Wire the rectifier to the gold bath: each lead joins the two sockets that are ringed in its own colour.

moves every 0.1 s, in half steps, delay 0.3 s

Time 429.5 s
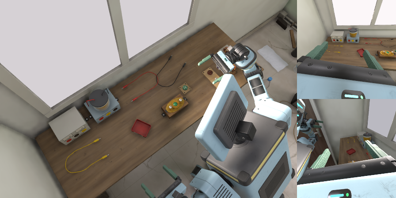C567 R573757394417507445444490582110e661816430 L505749271432530567573528562110e516795198

hold
R500496500 L500496500
R501486498e503484500 L501486498e500488500
R501472498e507470498 L501474498e500476500
R503460500e506458495 L501462498e502464497
R501454498e504452495 L501454498502500501500e505454496
R500446500502500501500e500446497 L503446500e506446495
R500446500e500448497 L500446500e506446495
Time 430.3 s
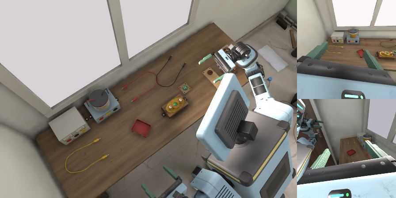C567 R573753394417507445444490582110e662812430 L505746271432529567573528562110e516792198

R500452500e502452497 L500452500e506450495
R500458500e502456497 L500456500e505456496
R500458500e502456497 L500458500e502456497
R500458500e502458497 L500458500e502458497
R500458500e502458497 L500460500e502458497
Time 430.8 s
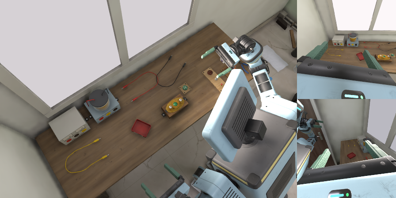C567 R573738394417507445444489582110e662799429 L506731271432529567573528562110e518779196

R500462500e502460497 L500460500e502460497
R500462500e502460497 L500462500e502462497
R500462500e502460497 L500462500e505462496
R500464500e504460495 L500464500e505462496
R499462502e505460494 L500462500e502460497
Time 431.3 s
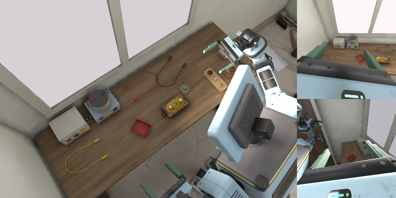C567 R573727394417507445444490582110e662787428 L506719271432529567573528562110e519767195

R499466502e508460493 L499466502e499466502
R499478502498500499500e510470493 L498478503498500499500e498476503
R498494503e506486495 L498492503e498488503
hold
hold
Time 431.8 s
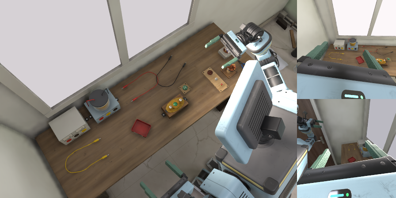C567 R573717394417507445444490582110e664776427 L506710271432529567573527562110e520757195

hold
R501498498
L500500500500500500460
L498506503500504500460
L493518510498508499460
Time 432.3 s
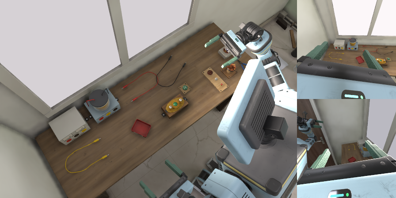C567 R573717394417507445444491582110e664774426 L505709271432530567573528562110e519755195

L485540519495516496460
L477564530492524494462
L471580538490530493500
L469588541490534490500
L469592541490536490500
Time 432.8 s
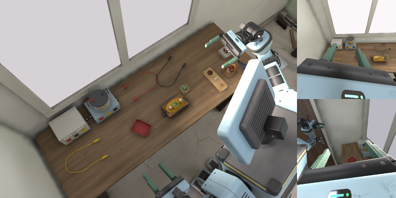C567 R573717394417507445444490582110e665774426 L504714273437532571578528557060e517761198

L469594541489536492500
L470592540490534493500
L470590540490534493500
L468592539489536492500
L468592539489536492500
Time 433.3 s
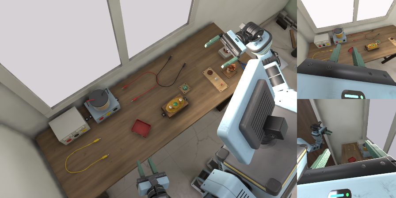C567 R573717394417507445444490582110e665774426 L495741286468544584594524523036e516786210

L468592539489534492500
L469590537489534492500e496516525
L468590536490536493500
L468590536490536493500
L468592536489534492500
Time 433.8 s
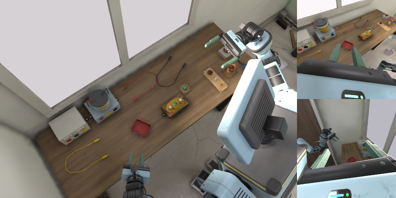C567 R573717394417507445444490582110e665774426 L487764296498553585598517491036e519797216

L468590536489534492500
L469586534490532493500e472484544
L471580531492530494500e472478544
L477560520492522497500e476478532
L485538514494512498500e484484521
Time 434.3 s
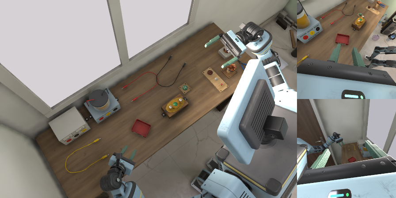C567 R573717394417507445444490582110e665774426 L478792306534560572589505454036e514798226

R500500500 L492520507
L498506503
L500502500500500500500
hold
hold
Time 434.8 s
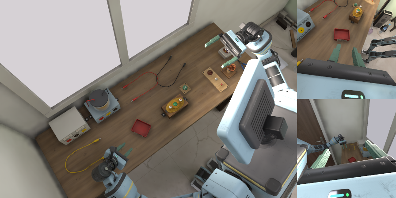C567 R573717394417507445444490582110e664774426 L474804311546562564581500442036e509793234

B503503500
B510508500
B518516500
B527523500
L493504500 B533528500
B536531500
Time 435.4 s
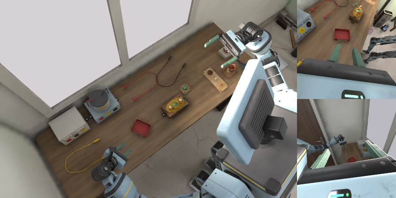C567 R572717394417507445444490582110e662774426 L472803311546562564581500442036e506793234

B537532500
B537531500
B534528500
B529525500
B521519500
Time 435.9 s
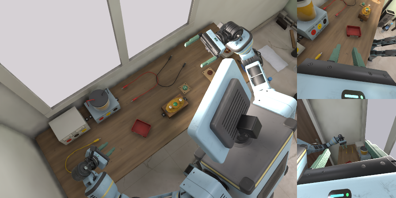C567 R547717395417507445444490582110e639775427 L448804312546562564581500442036e483793235

B513511500
hold
hold
hold
hold
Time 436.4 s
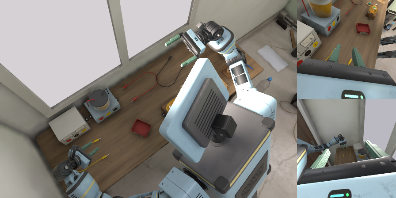C567 R528718395417507445444491582110e620775428 L429804312546562564581499442036e465793236

hold
hold
hold
L500502500
L490516503
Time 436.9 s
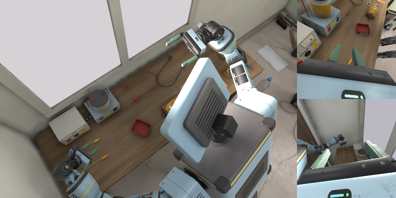C567 R529717396417507445444490582110e621774428 L430804312546562564581500442036e465793236

L478532509
L464554515
L454570521
L462574527
L473566529500502503500
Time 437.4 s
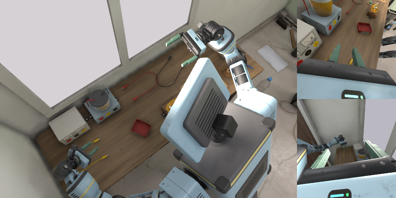C567 R529717395417507445444490582110e621774428 L428808313546562564581499442036e465794238

L486546525
L497528518
L501514508
hold
hold
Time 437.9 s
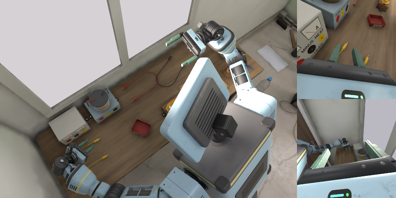C567 R529717396417507445444490582110e621774428 L419825320547562563580500440036e463793251

hold
L502508507
L508520513
L514532521
L519540525
L516538522
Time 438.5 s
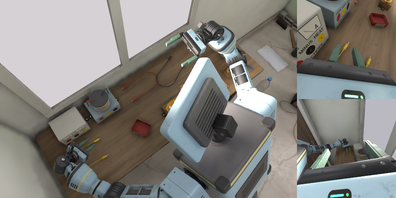C567 R529717396417507445444490582110e621774428 L419826321546562563580500441036e463794252

L511532516
L504522508
L502514504
L502506501
L502504501
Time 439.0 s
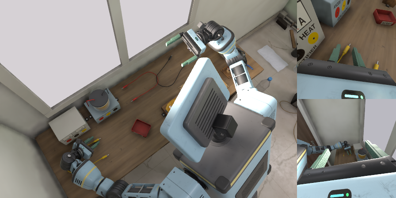C567 R529717396417507445444490582110e621774428 L423836326546562563580500440036e465798255

hold
hold
L502504501498500499464
hold
hold
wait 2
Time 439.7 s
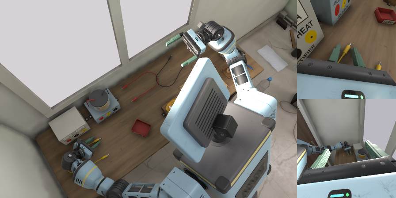C567 R529717396417507445444490582110e621775428 L424838327547562563580500441036e465798255

hold
L499500502502494501500
L496498502500488500500
L496492502500478500500
L494482501500468500500
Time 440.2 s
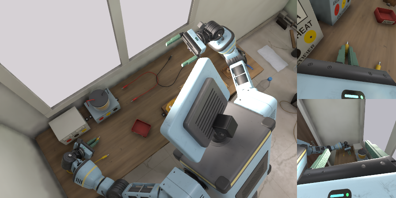C567 R529717396417507445444490582110e621775428 L424838327547562563580499440010e465798255

L494480498500462500500e525530447
L493480500501462498500
L493482500503462500500
L491480498503462500500
L492482497500460500500
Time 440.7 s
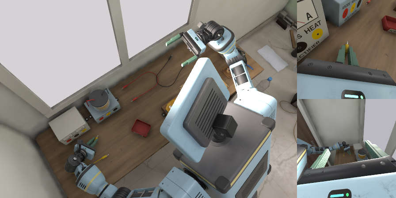C567 R529717396417507445444490582110e621774428 L423835327531563572592500461010e470803245

L491484498500460500500
L491486498501462498500
L491488498501462498500e519512479
L491490498500462500500
L493492500500462500500
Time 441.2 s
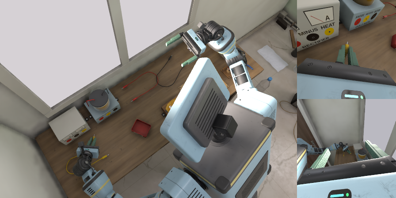C567 R529717396417507445444490582110e621774428 L421831327505562578600500493010e476808233

L491494498501462498500
L490498500501460498500
L490504503498462499500
L492508504498464499500
L493510502500470500500
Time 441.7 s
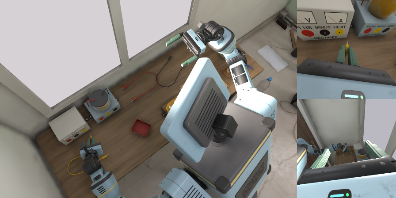C567 R529717396417507445444490582110e621774428 L418828326474562574595500533010e480811228

L494508501500480500500
L497504500500488500500
hold
hold
hold
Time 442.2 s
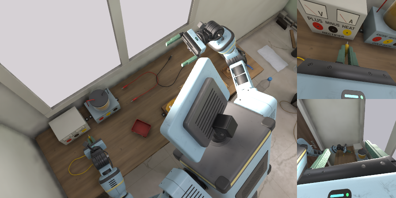C567 R529717396417507445444490582110e621774428 L416829327454562563581500559010e485816233

L492500507
L485500516
L480502523
L476502525
L480500523
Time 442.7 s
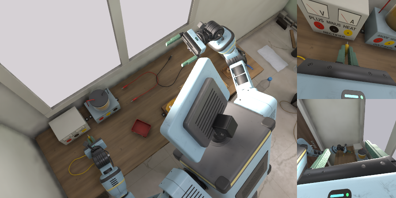C567 R529717396417507445444490582110e621774428 L415829328452562562580500561010e485817234

L483500520500502500500
L486500515
L492500511
L495500506
hold
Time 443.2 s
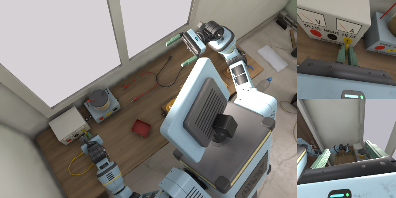C567 R529717396417507445444490582110e621774428 L410830334453562563580500560010e482816241

hold
hold
L492498511
L485498519
L487498518
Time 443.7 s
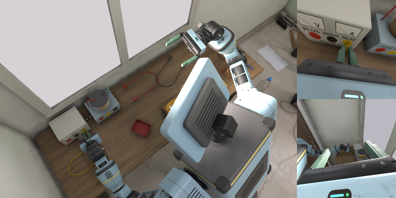C567 R529717395417507445444490582110e621774428 L409830335453562563580500560010e481815242

L486498515
L488498513
L486498515
hold
L488498513
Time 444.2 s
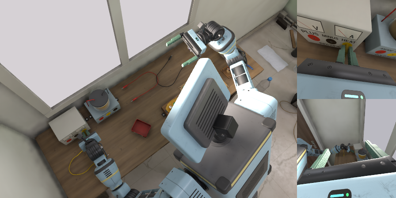C567 R529717395417507445444490582110e621774428 L407830336454563562580500560010e480815245

L491498508
L495500504
L498500503
L499500502
L499500502
hold
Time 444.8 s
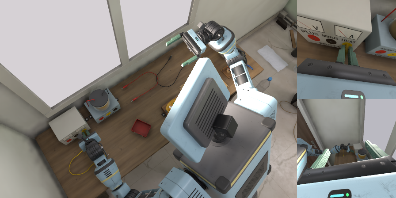C567 R529717396417507445444490582110e621774428 L407830336453563562580500560010e480815245

hold
L500500500502500501526
hold
L500500500
hold
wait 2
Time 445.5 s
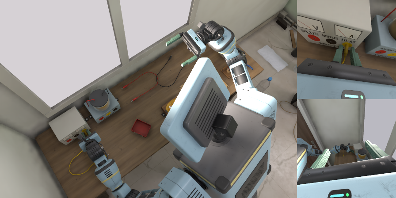C567 R529717396417507445444490582110e621774428 L407830336453562563580500560030e480815244

L501494498
L505484494
L513468482
L523454470e501496473
L535446454e505494456
L546448439e510492440
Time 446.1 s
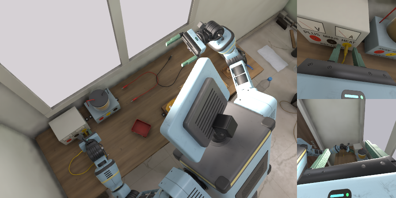C567 R529717396417507445444490582110e621774428 L408827335453562563580500560036e480815243

L552452431
L553460430
L545468441
L531480459
L518490476
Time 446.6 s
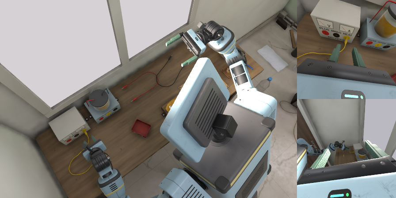C567 R529717396417507445444490582110e621775428 L419813320452561563580500560036e482813229

L507496490
hold
hold
B500499500
B499495500
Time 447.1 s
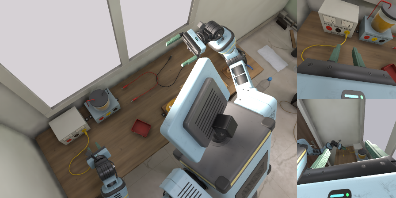C567 R529717396417507445444490582110e621775428 L425809312453562563580500560036e486811219

B497488500
B496480500
B495474500
B495471500
B495471500
B495475500
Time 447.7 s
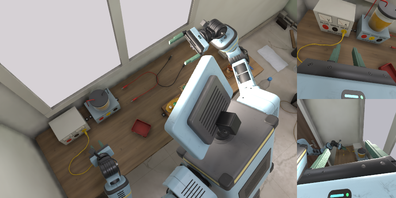C567 R532717398417507445444490582110e625775431 L429809315453562563580500560036e490811222

B496482501
B498490501
B500497497
B500499487
B500497472
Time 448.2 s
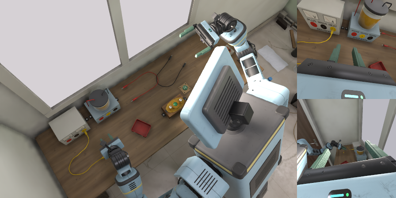C567 R545717408417507445444490582110e636775439 L442809324452562563580500560036e501811230

B499494457
B498492445
B498491437
B498491432
B497491429
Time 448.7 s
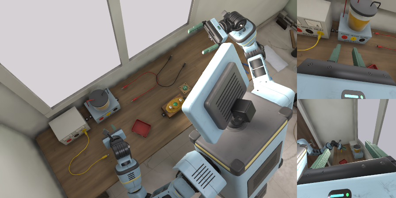C567 R557717414412507453453490588110e648775438 L446809342459562567585500552036e498811240

B497491433
B498491439
B499493448
B499495460
B499497474
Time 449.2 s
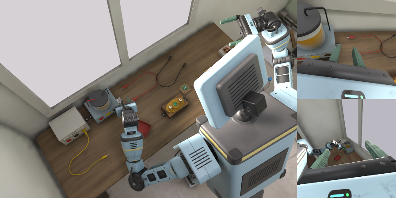C567 R592717426403507477476490597110e686775425 L466809384477562575596500529036e490811272

hold
hold
hold
hold
hold
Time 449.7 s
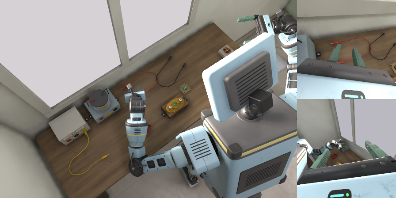C567 R607717428401507488487490599110e703775415 L477809399486562577598500518036e490811289

hold
L494502488500504500500
L486504469500508500500
L474508442500512500500
L465512421499518502500
L457512407499522502500e512478414
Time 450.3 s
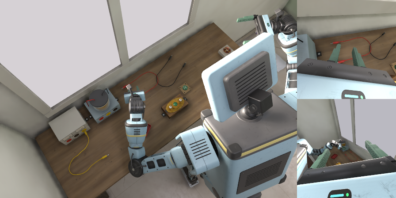C567 R607717428401507487487490599110e703775416 L477809399486562578598500518036e490811287

L455512403500524500500e522486424
L455514403500524500500e527492438
L454514402497524500500e525494451
L453514399497524500500
L453514399497524500500
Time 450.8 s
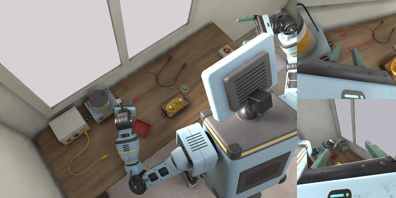C567 R607717428401507487487490599110e703775416 L467812377500562579600500500036e492805266

L455514401499524502500
L455514401499524502500
L455514398497524500500
L455514398497524500500
L455516398497524500500
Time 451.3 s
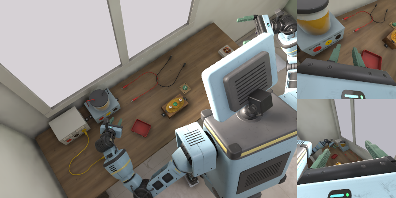C567 R607717428401507487487490599110e703775416 L454815349517563576597501477036e497803255

L456518399497526500500
L458526400497526500500
L461536405496524499500e465448503
L468542423496520499500e463440502
L478544443497516500500e467454510
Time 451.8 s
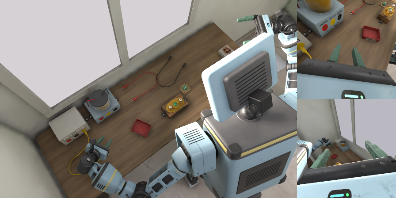C567 R607717428401507487487490599110e703775416 L442819322534563570590501456036e493796253

L486536462497512500500e477478517
L491522478
L496512489
hold
hold
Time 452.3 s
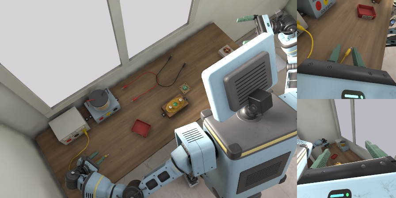C567 R607717428401507487487490599110e703775416 L434828303545564562581500441036e485785255

hold
L508512503
L516524505500502500500
L518532506
L517532508500500500500
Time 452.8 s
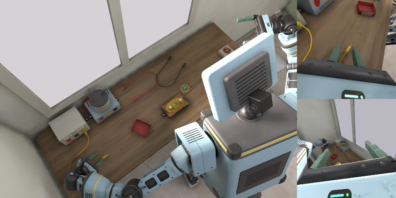C567 R607717428401507487487490599110e703775416 L434830302546564561580500440036e484785256

L512528507
L506518505
L502510501
hold
hold
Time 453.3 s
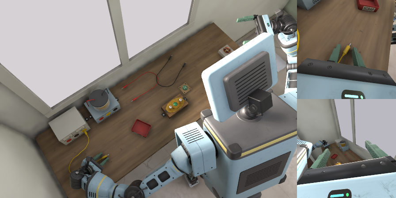C567 R607717428401507487487490599110e703775416 L438837303546565561580500440036e487789255

hold
L502506501500500500464
hold
hold
hold
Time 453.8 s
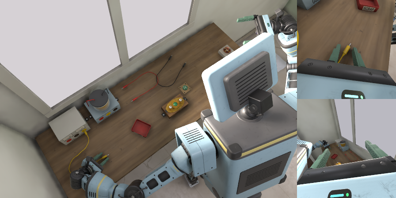C567 R607717428401507487487490599110e703775416 L438837303546564561580500440036e487789255

L498504503500498503500
L500494507500492503500
L502480514500484500500
L506456522500472500500
L508442529500464500500
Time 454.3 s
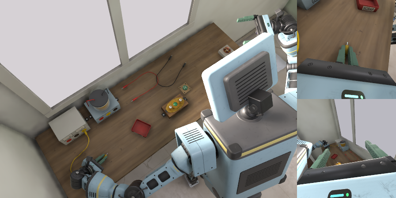C567 R607717428401507487487490599110e703775416 L438837303546565561580500440010e487789255

L512440534501462498500
L511446541501462498500
L513458550501462498500
L515468559501460498500
L519480565501460498500
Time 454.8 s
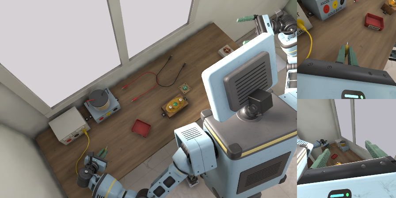C567 R607717428401507487487490599110e703774416 L440826310528565570593500463010e497791245

L520488570503462500500e525520494
L520494573501462498500e518518499
L517498573500462500500
L517504570500462500500
L517512570501460498500
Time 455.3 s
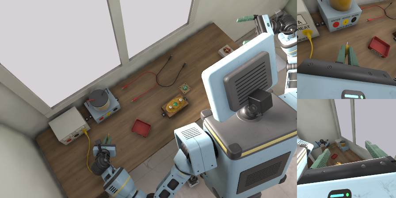C567 R607717428401507487487490599110e703775416 L444819326501565576600500499010e505796240

L512518567501460498500
L507526560501462498500
L501534551500464500500
L497538540500466500500
L495530526500474500500
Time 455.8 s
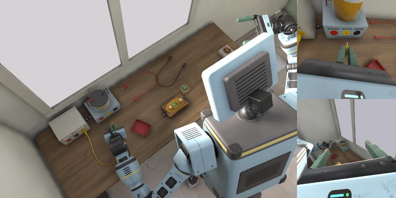C567 R607717428401507487487490599110e703774416 L449822347471564571592500538010e505798243

L496520515500484500500
L498510506500492500500
hold
hold
hold
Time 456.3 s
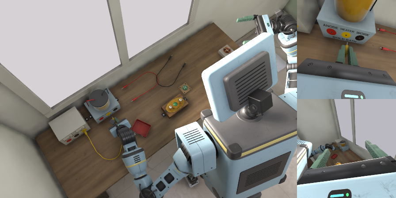C567 R607717428401507487487490599110e703774416 L448829356455564562581500558010e505808253

hold
L493500502
L484500508500498500500
L480500513
L479500514
L482500514
L486498515
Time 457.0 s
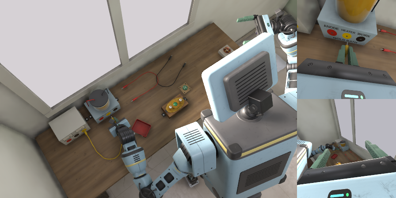C567 R607717428401507487487490599110e703774416 L447829356454564562580500559010e504809254

L490500513
L494500511
L495500506
hold
hold
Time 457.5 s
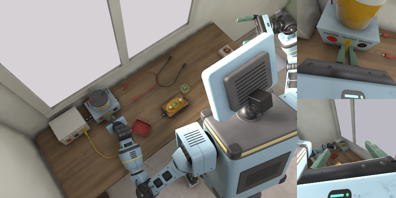C567 R607717428401507487487490599110e703774416 L442829360454564562580500560010e500808258

L489500512
L483498520
L483498520
L483498520
L484498518
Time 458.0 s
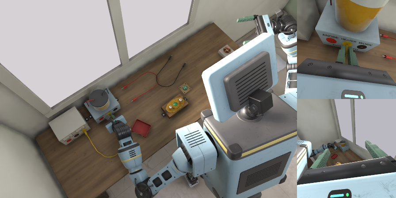C567 R607717427401507487487490599110e703774416 L442829361454565561580500560010e499808260

L485496516
hold
hold
L491498508
L496498502
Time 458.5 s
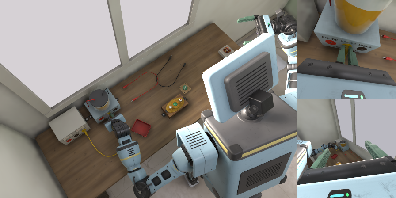C567 R607717427401507487487490599110e703774416 L441829363455566560580500560010e497808262

L500498497
L502500497
hold
L502498497
hold
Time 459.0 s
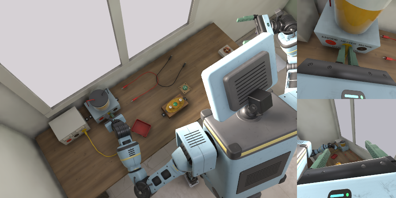C567 R607717428401507487487490599110e703774416 L441829363454565561580500560010e498808261

hold
L502498497500498500526
hold
L502500497500500500500
hold
L500500500
L506488499500496500500
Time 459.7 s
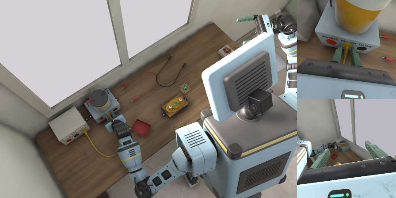C567 R607717428401507487487490599110e703774416 L441829362454564561580500560033e499809260

L514476501500488500500
L528458506500478500500
L542446511500472500500
L540454517502474501500
L530470523500478500500
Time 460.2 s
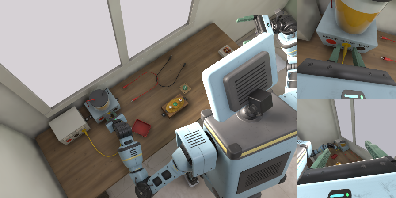C567 R607717428401507487487490599110e703774416 L442827362451564559578500563036e499810261

L525478527500482500500e471494538
L525478527499484502500e434444518
L527484531500484500500e408400513
L522490534500484500500e410394532
L518496536500482500500e433420552
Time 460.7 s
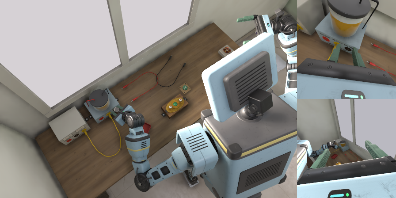C567 R607717428401507487487490599110e703775416 L452816367439563547561500579036e497813272

L517496538501482498500e456446565
L517496540501482498500e468462571
L517502540498482499500e476472575
L513506542498484499500e483480575
L513506545500484500500e492486574
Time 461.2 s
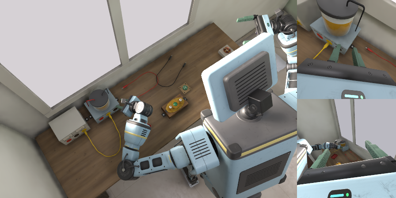C567 R607717428401507487487490599110e703774416 L457813377431562537547500588036e477791282

L515508546500484500500e499492577
L516516562500476500500e508494599
L518528579500468500500e523500625
L518534589500466503500e540504633
L516544588500464503500e552504630
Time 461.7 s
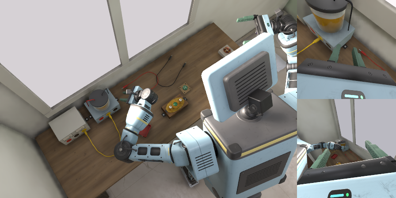C567 R607717428401507487487490599110e703774416 L461813387426562526533501594036e473786303

L514546571502468501500e551496609
L513542552500474500500e544490584
L509532534500482500500e534490558
L506522522501488498500e525494537
L502512511501494498500e512496517
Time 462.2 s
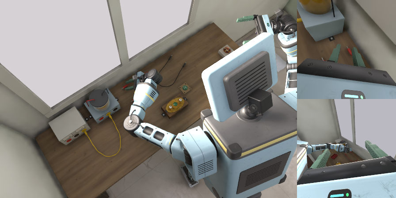C567 R607717428401507487487490599110e703775416 L465824410420560500500500600036e484786337

hold
hold
hold
L488512499e497496500
L477524497500498500500e496490499
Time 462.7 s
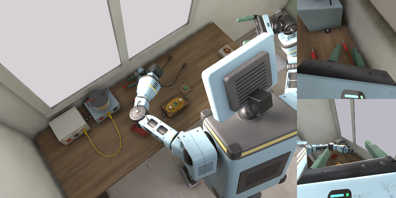C567 R607717428401507487487490599110e703775416 L466829415421560492490500599036e490784346

L472530497e496490502
L474532498e498492503
L481528498e500494503
L491520498e502496504
L498512499
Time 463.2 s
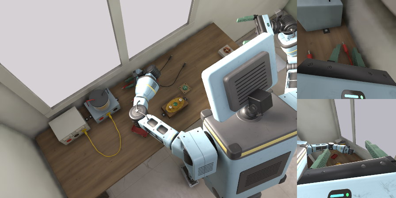C567 R607717428401507487487490599110e703775416 L463832415421560491489500599036e490783347

L500504500500500500500
hold
hold
L500504500500500500464
hold
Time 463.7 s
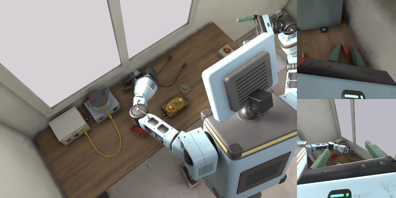C567 R607717428401507487487490599110e703774416 L460837415420560491489500599036e490782347

L500504500501500498500
hold
hold
hold
L498498499500504500500
L499484492500508500500e478478486
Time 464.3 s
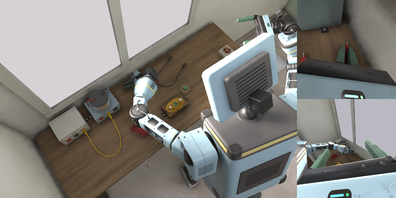C567 R607717427401507487487490599110e703774416 L460837414421560491488500599011e490782347

L499460479500516500500e457450467
L501434463500526500500e439434441
L502426444500532500500e434438415
L507432425500534500500
L508440413500534500500
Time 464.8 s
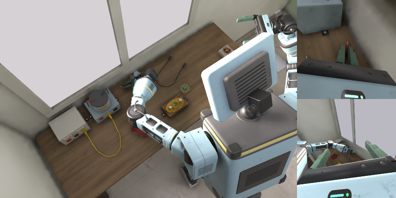C567 R607717428401507487487490599110e703775416 L460835413420560494493500600011e485777344

L510452404500534500500
L503462400500532500500
L495472398499530502500
L481484400499532502500
L464498405500532500500
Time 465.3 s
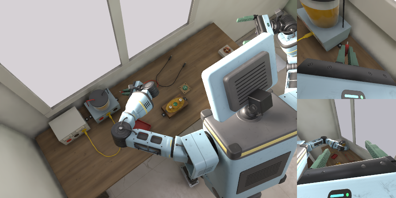C567 R607717428401507487487490599110e703775416 L462816392423560522527499596011e469764314

L449512411500532500500
L440520417500530500500
Re500502500 L444520432502526501500e547488388
Re500502500 L461520455502520501500e539514422
L474518475501516498500e526522452
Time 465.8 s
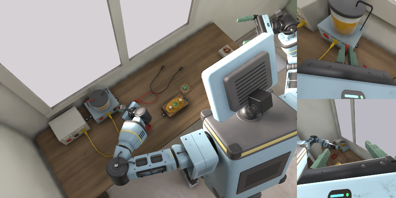C567 R607717428401507487487490599110e703775416 L454814366433560543554500584011e471757272

L477518477500514500500e521510466
L475518476500512500500e519500469
L474522475500514500500e517502475
L475536473500518500500e515510476
L477542475502520501500e512514481
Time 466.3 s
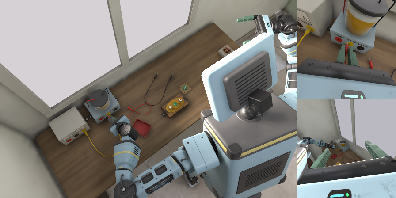C567 R607717428401507487487490599110e703775416 L444819354442560555569500573011e480757252

L483534482502516501500e507512488
L493522492500508500500e504508495
Le504506498
hold
hold
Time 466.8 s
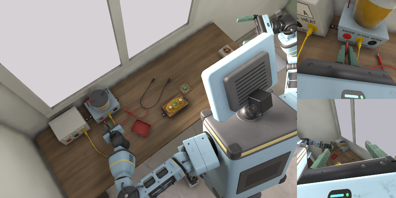C567 R607717428401507487487490599110e703775416 L437828347451559564579500561011e484760247

L498502499
L496500502
L489498512500502500500
L481498518
L480500523500500500500
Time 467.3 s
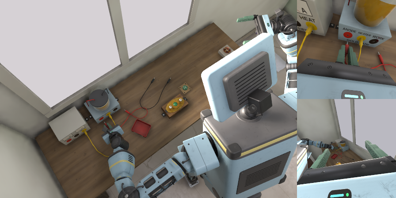C567 R607717428401507487487490599110e703775416 L437829347451560564580500560011e484761246

L483500520
L487498518
L489498512
hold
hold
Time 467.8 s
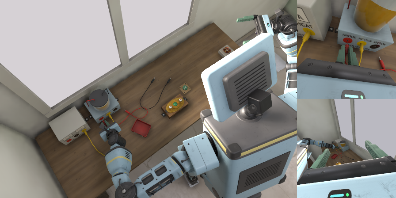C567 R607717428401507487487490599110e703775416 L433829351452560564580500560011e481760251

L489500512
L483500520
L484498518
L484498518
L485498516
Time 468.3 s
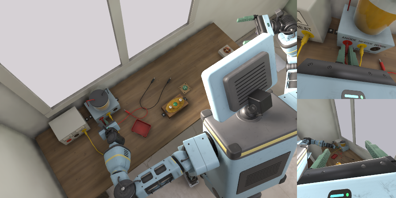C567 R607717427401507487487490599110e703775416 L432829353452560564580500560011e479760254

hold
L485498514
L488498513
L491498508
L495500504
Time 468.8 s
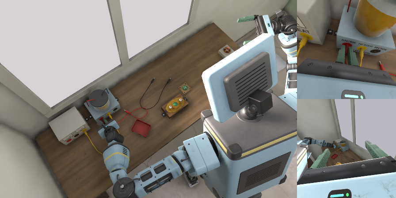C567 R607717427401507487487490599110e703775416 L431829355453561564580500560011e478759255

L497500500
L498500499
L500500497
hold
hold
L500500497500500500525
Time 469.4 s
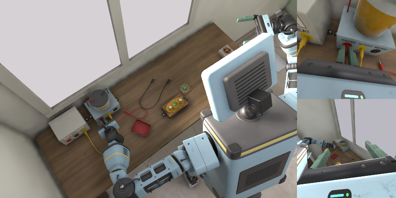C567 R607717428401507487487490599110e703775416 L431829355452560564580500560010e479760255

hold
hold
hold
L502498501
L504490498
L506480492
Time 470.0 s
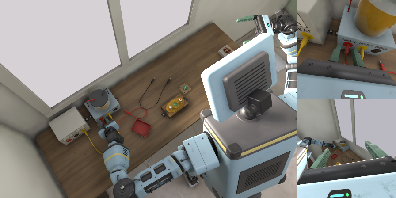C567 R607717428401507487487490599110e703775416 L431829354452560564580500560035e479760254

L516462479
L524448468
L531440459
L533442457
L525456467
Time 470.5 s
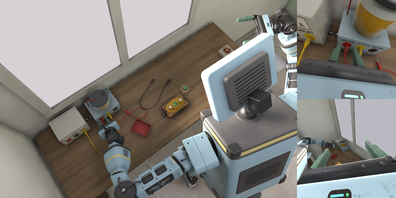C567 R607717428401507487487490599110e703775416 L433824352452560564580500560035e481758251

L516472479
L506488492
L501498498
hold
hold
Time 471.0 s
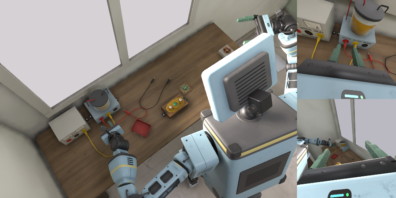C567 R607717428401507487487490599110e703775416 L440811342452560564580500560035e490752239

B499500500
B491502500
B476505500
B461508500
B452510501
B450511501
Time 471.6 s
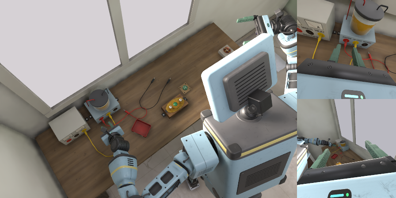C567 R607718427401507487487491599110e703775415 L440811341452560564580500560035e491751238

B456510500
B468507500
B484503500
hold
hold
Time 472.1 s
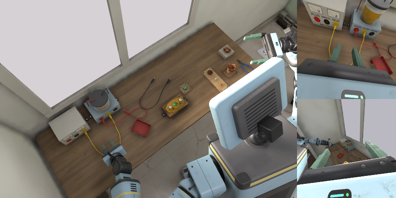C567 R611717400401507487487490599110e707775391 L444811314452560564580500560035e495751213

hold
hold
hold
hold
hold
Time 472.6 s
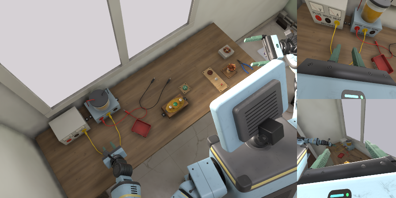C567 R611718399401507487486491599110e707775387 L445811313452560564580500560035e495751210

L508504519500498500500
L520506540500494500500
L535510567498490499500
L545514587498488499500
L547514596498486499500
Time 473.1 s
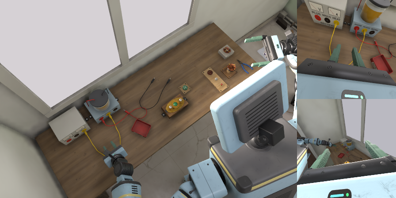C567 R611717398401507487486490599110e707775387 L445811314452560564580500561035e495752210

L549514597498484499500
L549516597498484499500
L549520597498486499500
L547526593498486499500
L547532591500484500500
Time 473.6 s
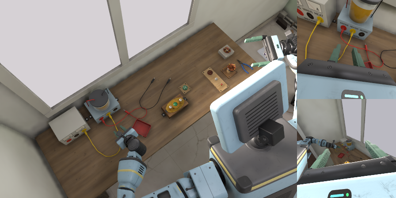C567 R611717398401507487487490599110e707775387 L458815340444561556571500571035e480758232

L543542583500486500500e493508638
L537548571498488499500
L524538548498490499500
L515526526
L507514510500498500500
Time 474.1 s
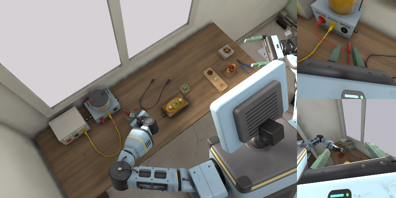C567 R611717398401507487487490599110e707775387 L469823362438561549562500579035e472759271

L502504504
hold
L500500500
L497500500500500500491
L484504505500502500500
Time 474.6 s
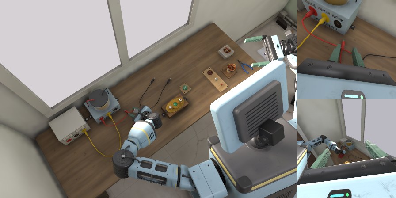C567 R611717398401507487486490599110e707775387 L473829369435561545557500582035e474762284

L467510510
L458518513500504500500
L456522515
L470526510
L490524503
L506516495
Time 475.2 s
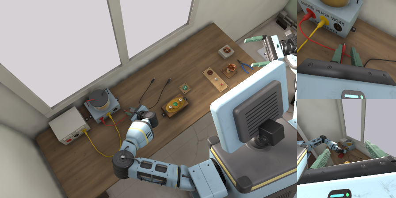C567 R611717398401507487486490599110e707775387 L467831372436561546559500581026e474762283

L514506491e500498500
L514502491e498492499
L510500493
L506500495
hold
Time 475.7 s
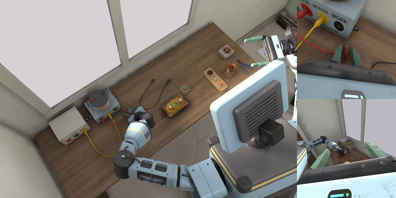C567 R611717398401507487486490599110e707775387 L465836372436561547559500581027e474764284

hold
hold
L498506503500502500500
L494512505
L494510505
hold
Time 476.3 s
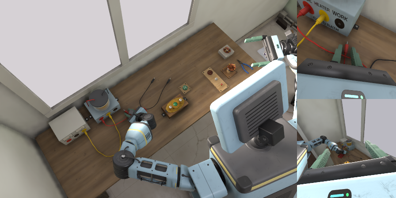C567 R611717398401507487486490599110e707775387 L466836371436561547559500580027e474764284

hold
hold
L499504502500500500473
hold
hold
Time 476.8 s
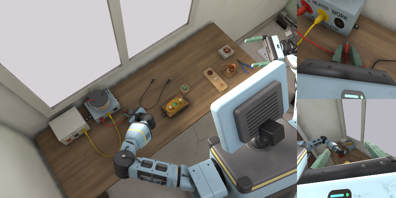C567 R612717398401507487486490599110e707775387 L466837371437561547560500580027e474764284

hold
L497492500501502498500
L489474494501504498500
L476446482500506500500
L461424468500510500500
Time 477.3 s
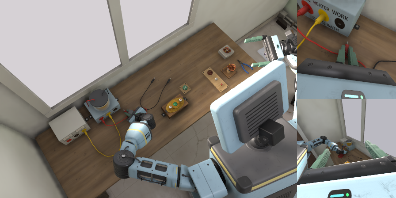C567 R611717398401507487486490599110e707775387 L465837371436561547560501580010e474764284

L444424455502510501500
L429446444500510500500
L419466438500508500500
L414480435502508501500
L412490434502508501500
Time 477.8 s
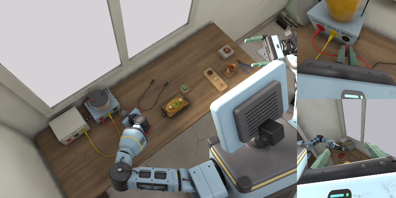C567 R611717398401507487486490599110e707775387 L457823364440561551565500576010e472759268

L412494434500508500500
L411496432500506500500
L411498432502506501500
L412500434502506501500
L414504432500508500500e512502474
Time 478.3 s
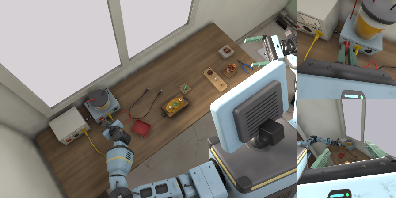C567 R611717398401507487486490599110e707775387 L434817347444561556571500571010e475758244

L422504438500508500500e509504484
L436504452
L447506460499504502500
L452512464499504502500
L460516470500504500500
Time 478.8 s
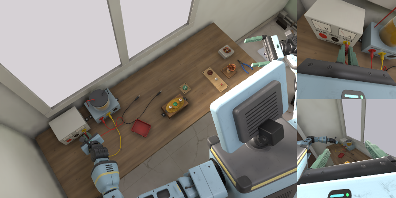C567 R611717398401507487486490599110e707775387 L412818330448561559575500567010e478758235

L470520477500504500500
L475524481499504502500
L476524482499504502500
L476524482500504500500
L481528485
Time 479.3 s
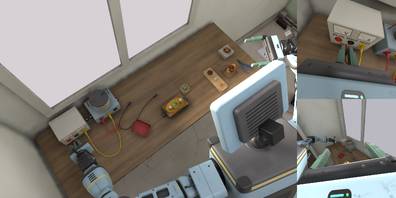C567 R611717398401507487486490599110e707775387 L399822320450561561578500563010e478758237

L487528490500502500500
L494518495
hold
hold
hold
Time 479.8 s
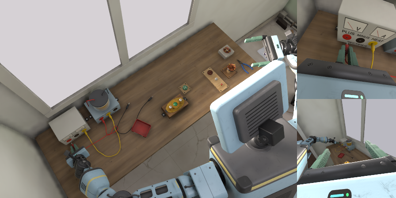C567 R611717398401507487486490599110e707775387 L393829315452561563579500561010e476759242

L492498507500502500500
L488496513
L484498518
L485500516
L488500516
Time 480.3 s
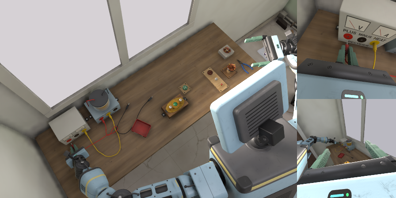C567 R611717398401507487486490599110e707775387 L392829316453561563580500560010e475759244

L490500513
hold
L498498503
hold
hold
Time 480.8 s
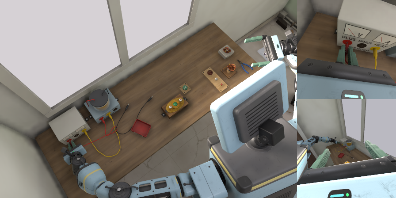C567 R611717398401507487486490599110e707775387 L389829320453561563580500560010e474759250

L493498510
L487498518
L487498518
L488498516
L489498514
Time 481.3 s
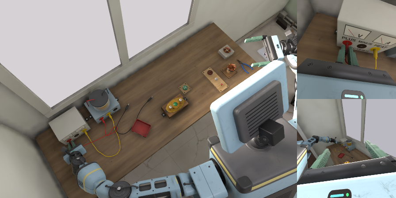C567 R611717398401507487486490599110e707775387 L389829320453562563580500560010e473760252

hold
L489496514
L490498513
L494498508
L498498503
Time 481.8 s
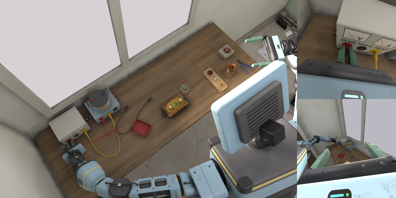C567 R612717398401507487486490599110e707775387 L388829322454562563580500559010e473760254

L500498503
L502500501
L502500501
hold
hold
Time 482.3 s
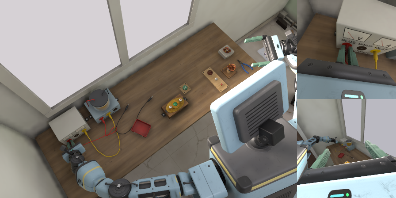C567 R611717398401507487487490599110e707775387 L388829322453562563580500560010e473760253

L503498500500502500526
hold
hold
L498500499
hold
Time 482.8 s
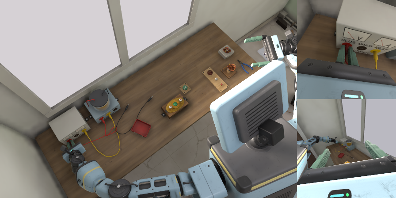C567 R611717398401507487486490599110e707775387 L388829322453561564581500559018e473760253

hold
L504492501
L512478501500504500500
L528466509500510500500
L547456521500516500500
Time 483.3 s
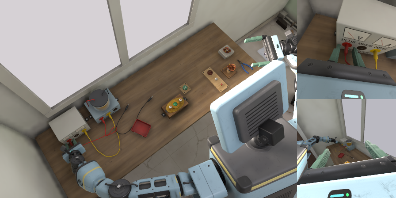C567 R611717398401507487486490599110e707775387 L388829322453561564581500559036e473760253

L564454531500520500500
L582466544500522500500
L595480557500524500500
L598490562500524500500
L597496564500524500500
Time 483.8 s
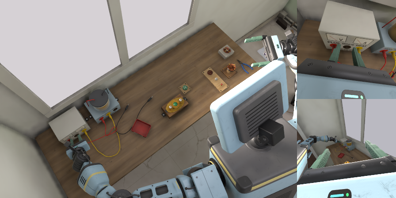C567 R611717398401507487486490599110e707775387 L397820326460561568586500550036e475758243

L598498567500524500500
L598500567501524498500
L598500567501524498500
L596502565500522500500
L596504568502522501500
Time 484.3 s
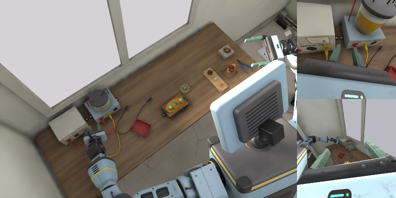C567 R611717398401507487486490599110e707775387 L426817344477561576596500528036e477758240

L595512567500522500500
L590520566500524500500
L583530563500522500500
L569540552500518500500
L550542540500514500500e493504552
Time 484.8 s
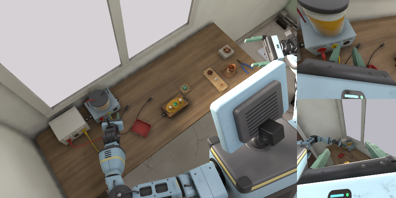C567 R611717398401507487486490599110e707775387 L450818360492561579600500510036e474757248

L529532525500510500500
L516518515
L508510506500502500500
hold
hold
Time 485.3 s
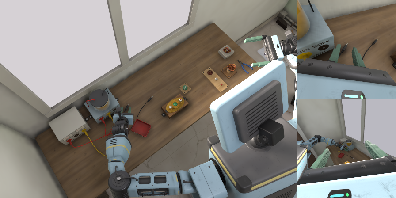C567 R611717398401507487486490599110e707775387 L466828374505561579600500493036e472759262

hold
hold
Le502510491
hold
Le502516494
Le503522490
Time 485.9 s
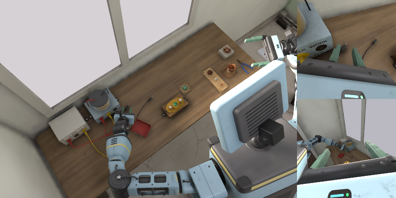C567 R611717398401507487486490599110e707775387 L467829374505561579600500493036e472759263

hold
Le502514494
hold
Le503518492
hold
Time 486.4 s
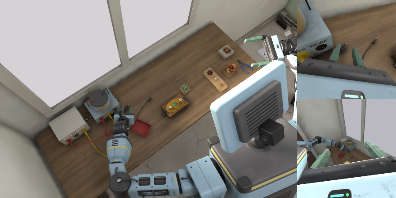C567 R611717398401507487486490599110e707775387 L467829374505561579600500493036e472764261

L501502498e503520492
Le504522491
hold
Le504516495
Le505522494
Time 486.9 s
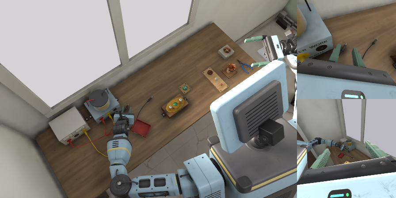C567 R611717398401507487486490599110e707775387 L467829374505561579600500493036e473768259

Le505520494
Le505520496
Le506524495
Le508526493
Le509528494
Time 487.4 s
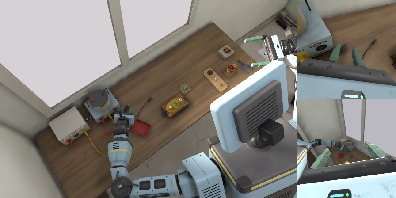C567 R611717398401507487486490599110e707775387 L467829374505561579600500493036e474773258

Le510530497
L500500500e511532496
Le512534497
hold
hold
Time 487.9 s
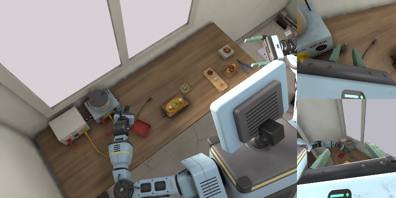C567 R611717398401507487486490599110e707775387 L467829374505561579600500493036e476780256

hold
L496510509500500500497
L491522516
L493532520
L493532520
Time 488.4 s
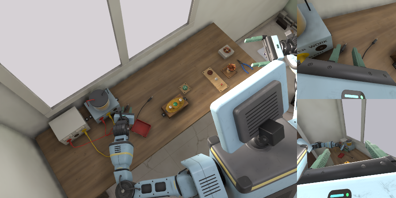C567 R611717398401507487486490599110e707775387 L467829374505561579600500493036e478784256

L495528514
L497518508
hold
L500502500
hold
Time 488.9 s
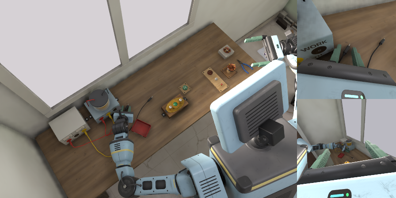C567 R611717398401507487486490599110e707775387 L465837379506561579600500493033e480791261

hold
L500502500
L500504500
hold
hold
hold
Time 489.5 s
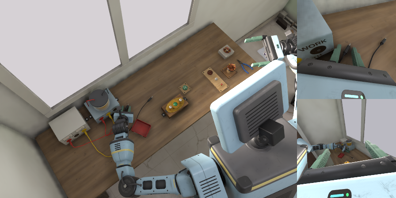C567 R611717398401507487486490599110e707775387 L465838379505561579600500493033e481792262

L500502500
L500504500
hold
hold
L500504500500500500467
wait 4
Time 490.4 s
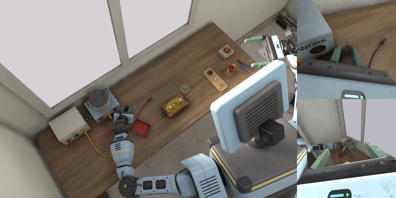C567 R611717398401507487486490599110e707775387 L465838379505561579600501493025e481792261

L501494496500496497500
L503482490504488495500
L501462478506478492500
L502448471508470489500
L500444467511468488500
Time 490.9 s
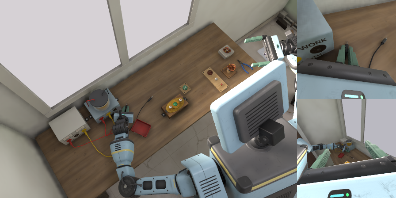C567 R611717398401507487486490599110e707775387 L465838378505561579600500494010e481792261

L497452468511466488500
L487464470510464487500
L477476470511464486500
L471496468512464487500
L472516471511464488500
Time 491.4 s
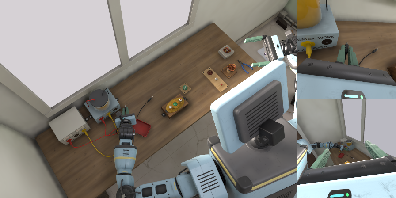C567 R611717398401507487486490599110e707775387 L465825371487554583597491521010e479785249

L477530477508468489500
L484534485507472490500
L490528493505480494500
L495518496502488497500
L498508499501494498500
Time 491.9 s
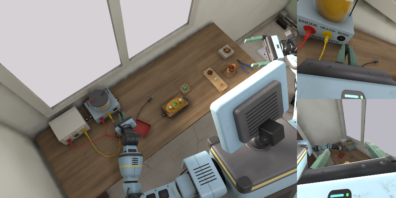C567 R611717398401507487486490599110e707775387 L459824364468549581585478547010e488798243

hold
L500500500
hold
L499500502
L493500510
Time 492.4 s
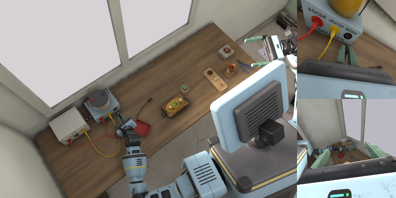C567 R611717398401507487486490599110e707775387 L457830362459548578577472557010e494807244

L485500516502498501500
L483500520
L484500521
L485498519
L489500514
L494500508
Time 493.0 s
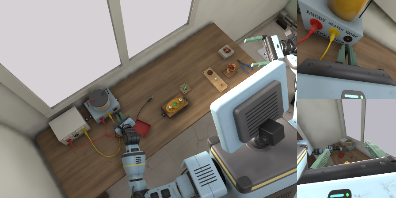C567 R611717398401507487486490599110e707775387 L454830365458547578577472558010e494808247

hold
hold
L492498511
L485498519
L487498518
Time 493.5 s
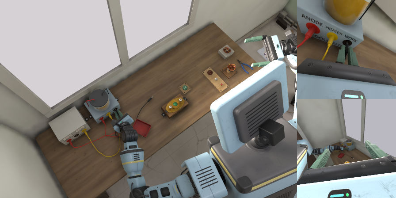C567 R611717398401507487486490599110e707775387 L452830368459547578577472558010e493808250

L489498514
L488498513
L486498515
hold
L488498513
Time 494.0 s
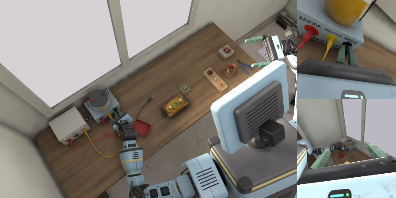C567 R612717398401507487486490599110e707775387 L451830370459548577577472558010e492807253

L491498508
L495498504
L499500502
L500500500
hold
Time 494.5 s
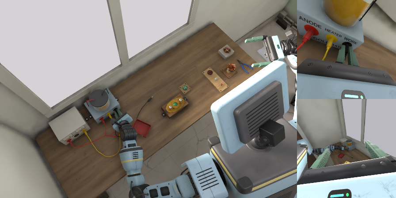C567 R612717398401507487486490599110e707775387 L451830370459549577577472558010e492807253

hold
L500500500500500500526
hold
hold
hold
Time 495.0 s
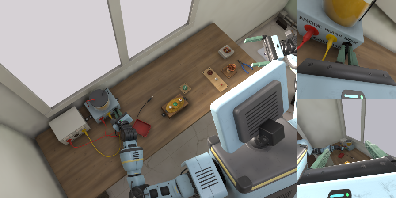C567 R611717398401507487486490599110e707775387 L451830370459548578577472558010e493808252

hold
hold
L503492500500502500500e491488496
L506480499499506502500
L514462498496516505500
L527444501494526508500
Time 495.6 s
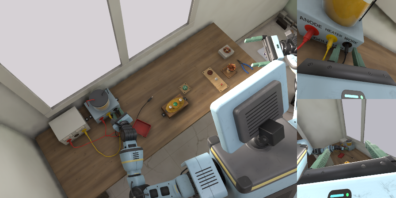C567 R611717398401507487486490599110e707775387 L451830369459548578577472558036e493808252

L542436507493532510500
L556440515493536510500
L566454522493538510500
L572472527493536510500
L576486532493536510500
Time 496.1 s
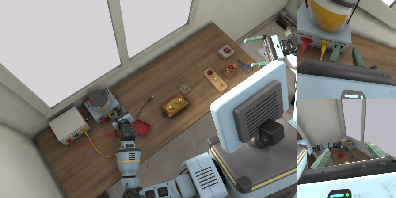C567 R611717398401507487486490599110e707775387 L457818370470549582587479544036e484794249

L579498535493538510500
L579512535493538510500
L576524532493538510500
L571538532493536510500
L565552530493536510500
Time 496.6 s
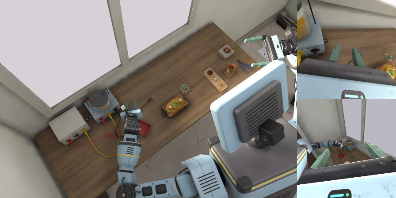C567 R611717398401507487486490599110e707775387 L475811377492553585598488516036e479786254

L556558525493534510500
L544552518494528508500
L532542511496520505500
L520528507498512503500
L509516504499506502500
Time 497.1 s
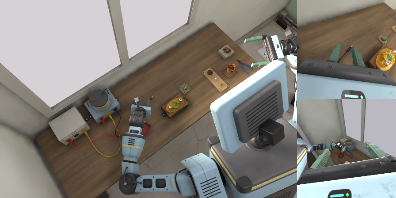C567 R611717398401507487486490599110e707775387 L495823386518560578598498479036e481793266

hold
hold
L500500500
hold
L501506506
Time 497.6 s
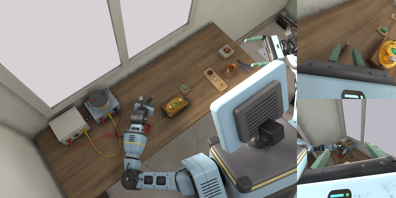C567 R611717398401507487486490599110e707775387 L500830388525562575595500469036e483796270

L502516514
L504526521
L505532524
L503530520
L502522511
L502514504
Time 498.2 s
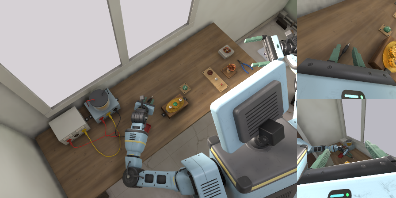C567 R611717398401507487486490599110e707775387 L501834391525562575595500469036e484799272

hold
L500502500
hold
hold
L500502500500500500464
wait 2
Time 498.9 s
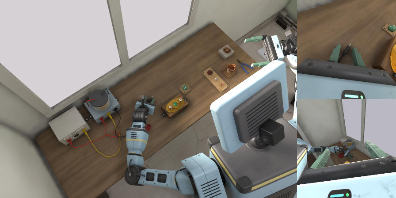C567 R611717398401507487486490599110e707775387 L502838393525562575595500469036e486802275

hold
hold
hold
L497492498
L489474492500496500500
L473446482500488500500e477468477
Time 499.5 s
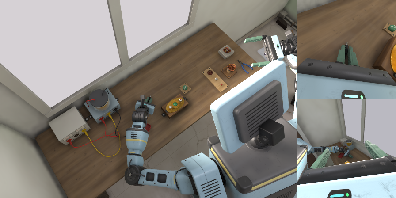C567 R611717398401507487486490599110e707775387 L501838393524562575595500469010e486802275

L457426467500482500500
L441424455500478500500
L425442446498478499500
L413464439498476499500
L408478436500476500500
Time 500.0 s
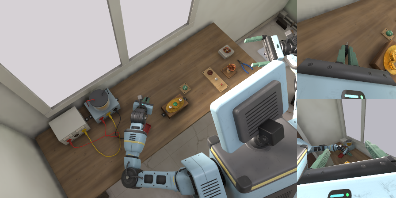C567 R611717398401507487486490599110e707775387 L496828389518562577597500477010e482795270

L408490433500476500500
L406494432500476500500
L404498432500476500500
L405500433500476500500
L407500434500476500500
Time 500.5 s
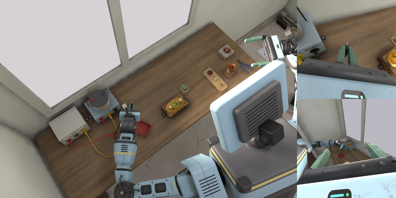C567 R611717398401507487486490599110e707775387 L473818373501562578600500499010e477779253

L406500432500476500500
L405500430500476500500e505418494
L405502430499476502500e506444495
L402502431499474502500
L403504429500474500500
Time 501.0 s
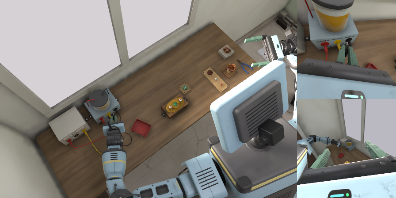C567 R611717398401507487486490599110e707775387 L447818354483562577598500521010e475752244

L403508429500476500500
L403512429500476500500
L411526435500474500500
L425544443500476500500
L445550456498480499500
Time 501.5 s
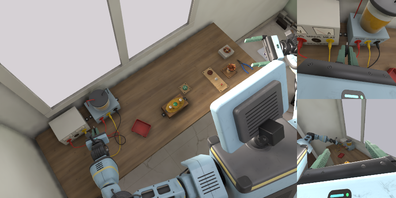C567 R611717398401507487486490599110e707775387 L424818337468562572591500541010e477746240

L468540476500488500500
L485526486499492502500
L495510496
hold
hold
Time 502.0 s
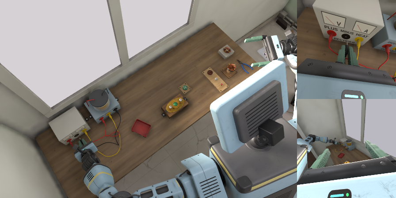C567 R611717398401507487486490599110e707775387 L404828322454562563581500559010e476754241

hold
hold
hold
L500498503
hold
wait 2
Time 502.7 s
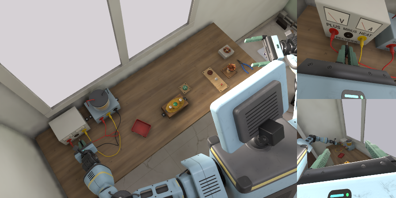C567 R611717398401507487486490599110e707775387 L403829322452562563580500560010e476754242

L492500507500502500500
L485498516
L481498521
L481500521
L484500518
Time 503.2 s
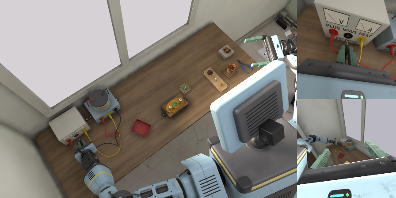C567 R611717398401507487486490599110e707775387 L403829323453562563580500560010e476755242

L489498514
L494498508
hold
hold
L490500513
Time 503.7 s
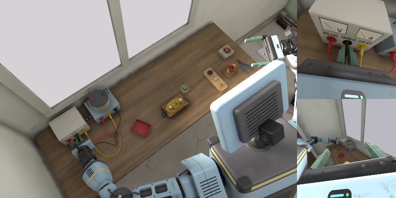C567 R611717398401507487486490599110e707775387 L399829327453562563580500560010e475762245

L484498521
L484498521
L483498522
L482498524
L484496521
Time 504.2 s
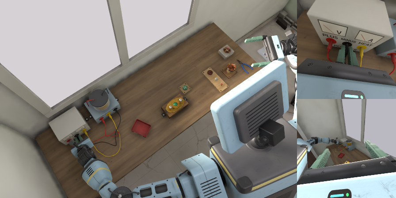C567 R612717398401507487486490599110e707775387 L398829329453563562580500560010e475764247

hold
L487496518
L492498511
L498498503
L500498500
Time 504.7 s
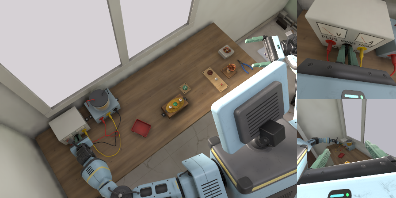C567 R612717398401507487486490599110e707775387 L397829330454564561580500560011e475766248

L504500498
hold
hold
L503498500501502498525
hold
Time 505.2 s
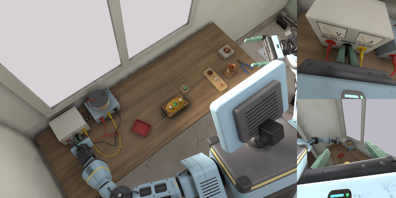C567 R611717399401507487487490599110e707775387 L397829330453562563580501560011e475764247

L502500497500500500500
hold
L501498498
L506490492
L512478484
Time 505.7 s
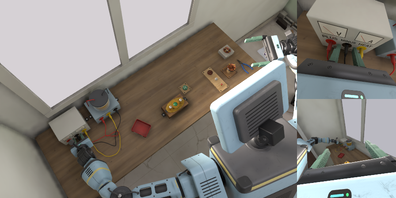C567 R611717398401507487486490599110e707775387 L397829329453562563580500559036e475764247

L524456468
L534436455
L541424446
L546420442
L546422439
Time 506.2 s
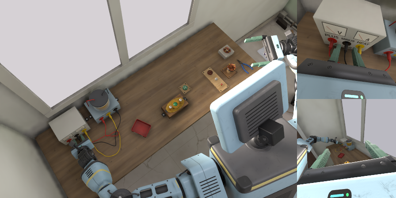C567 R611717398401507487486490599110e707775387 L400824325453562563580500560036e476755242

L543426440
L537438451
L529450462
L521466476
L512480484
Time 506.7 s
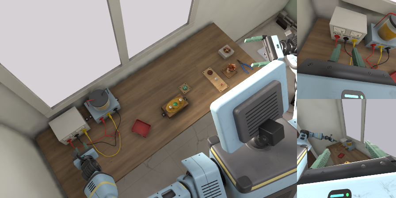C567 R611717398401507487486490599110e707775387 L412803309453562563580500560036e486731228

L505492494
hold
hold
hold
hold
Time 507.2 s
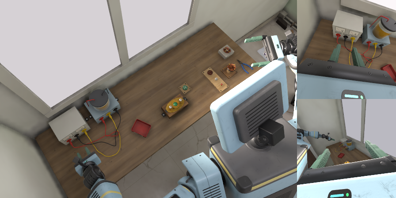C567 R611717398401507487486490599110e707775387 L417795303453562563580500560036e493726221

hold
hold
hold
hold
hold
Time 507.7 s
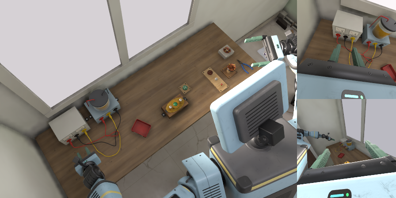C567 R611717398401507487486490599110e707775387 L417795303453562563580500559036e493726221

hold
hold
hold
hold
hold
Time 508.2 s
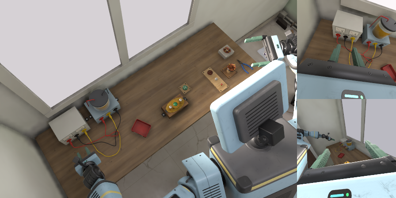C567 R611717398401507487486490599110e707775387 L417795303453562563580500559036e493726221

done
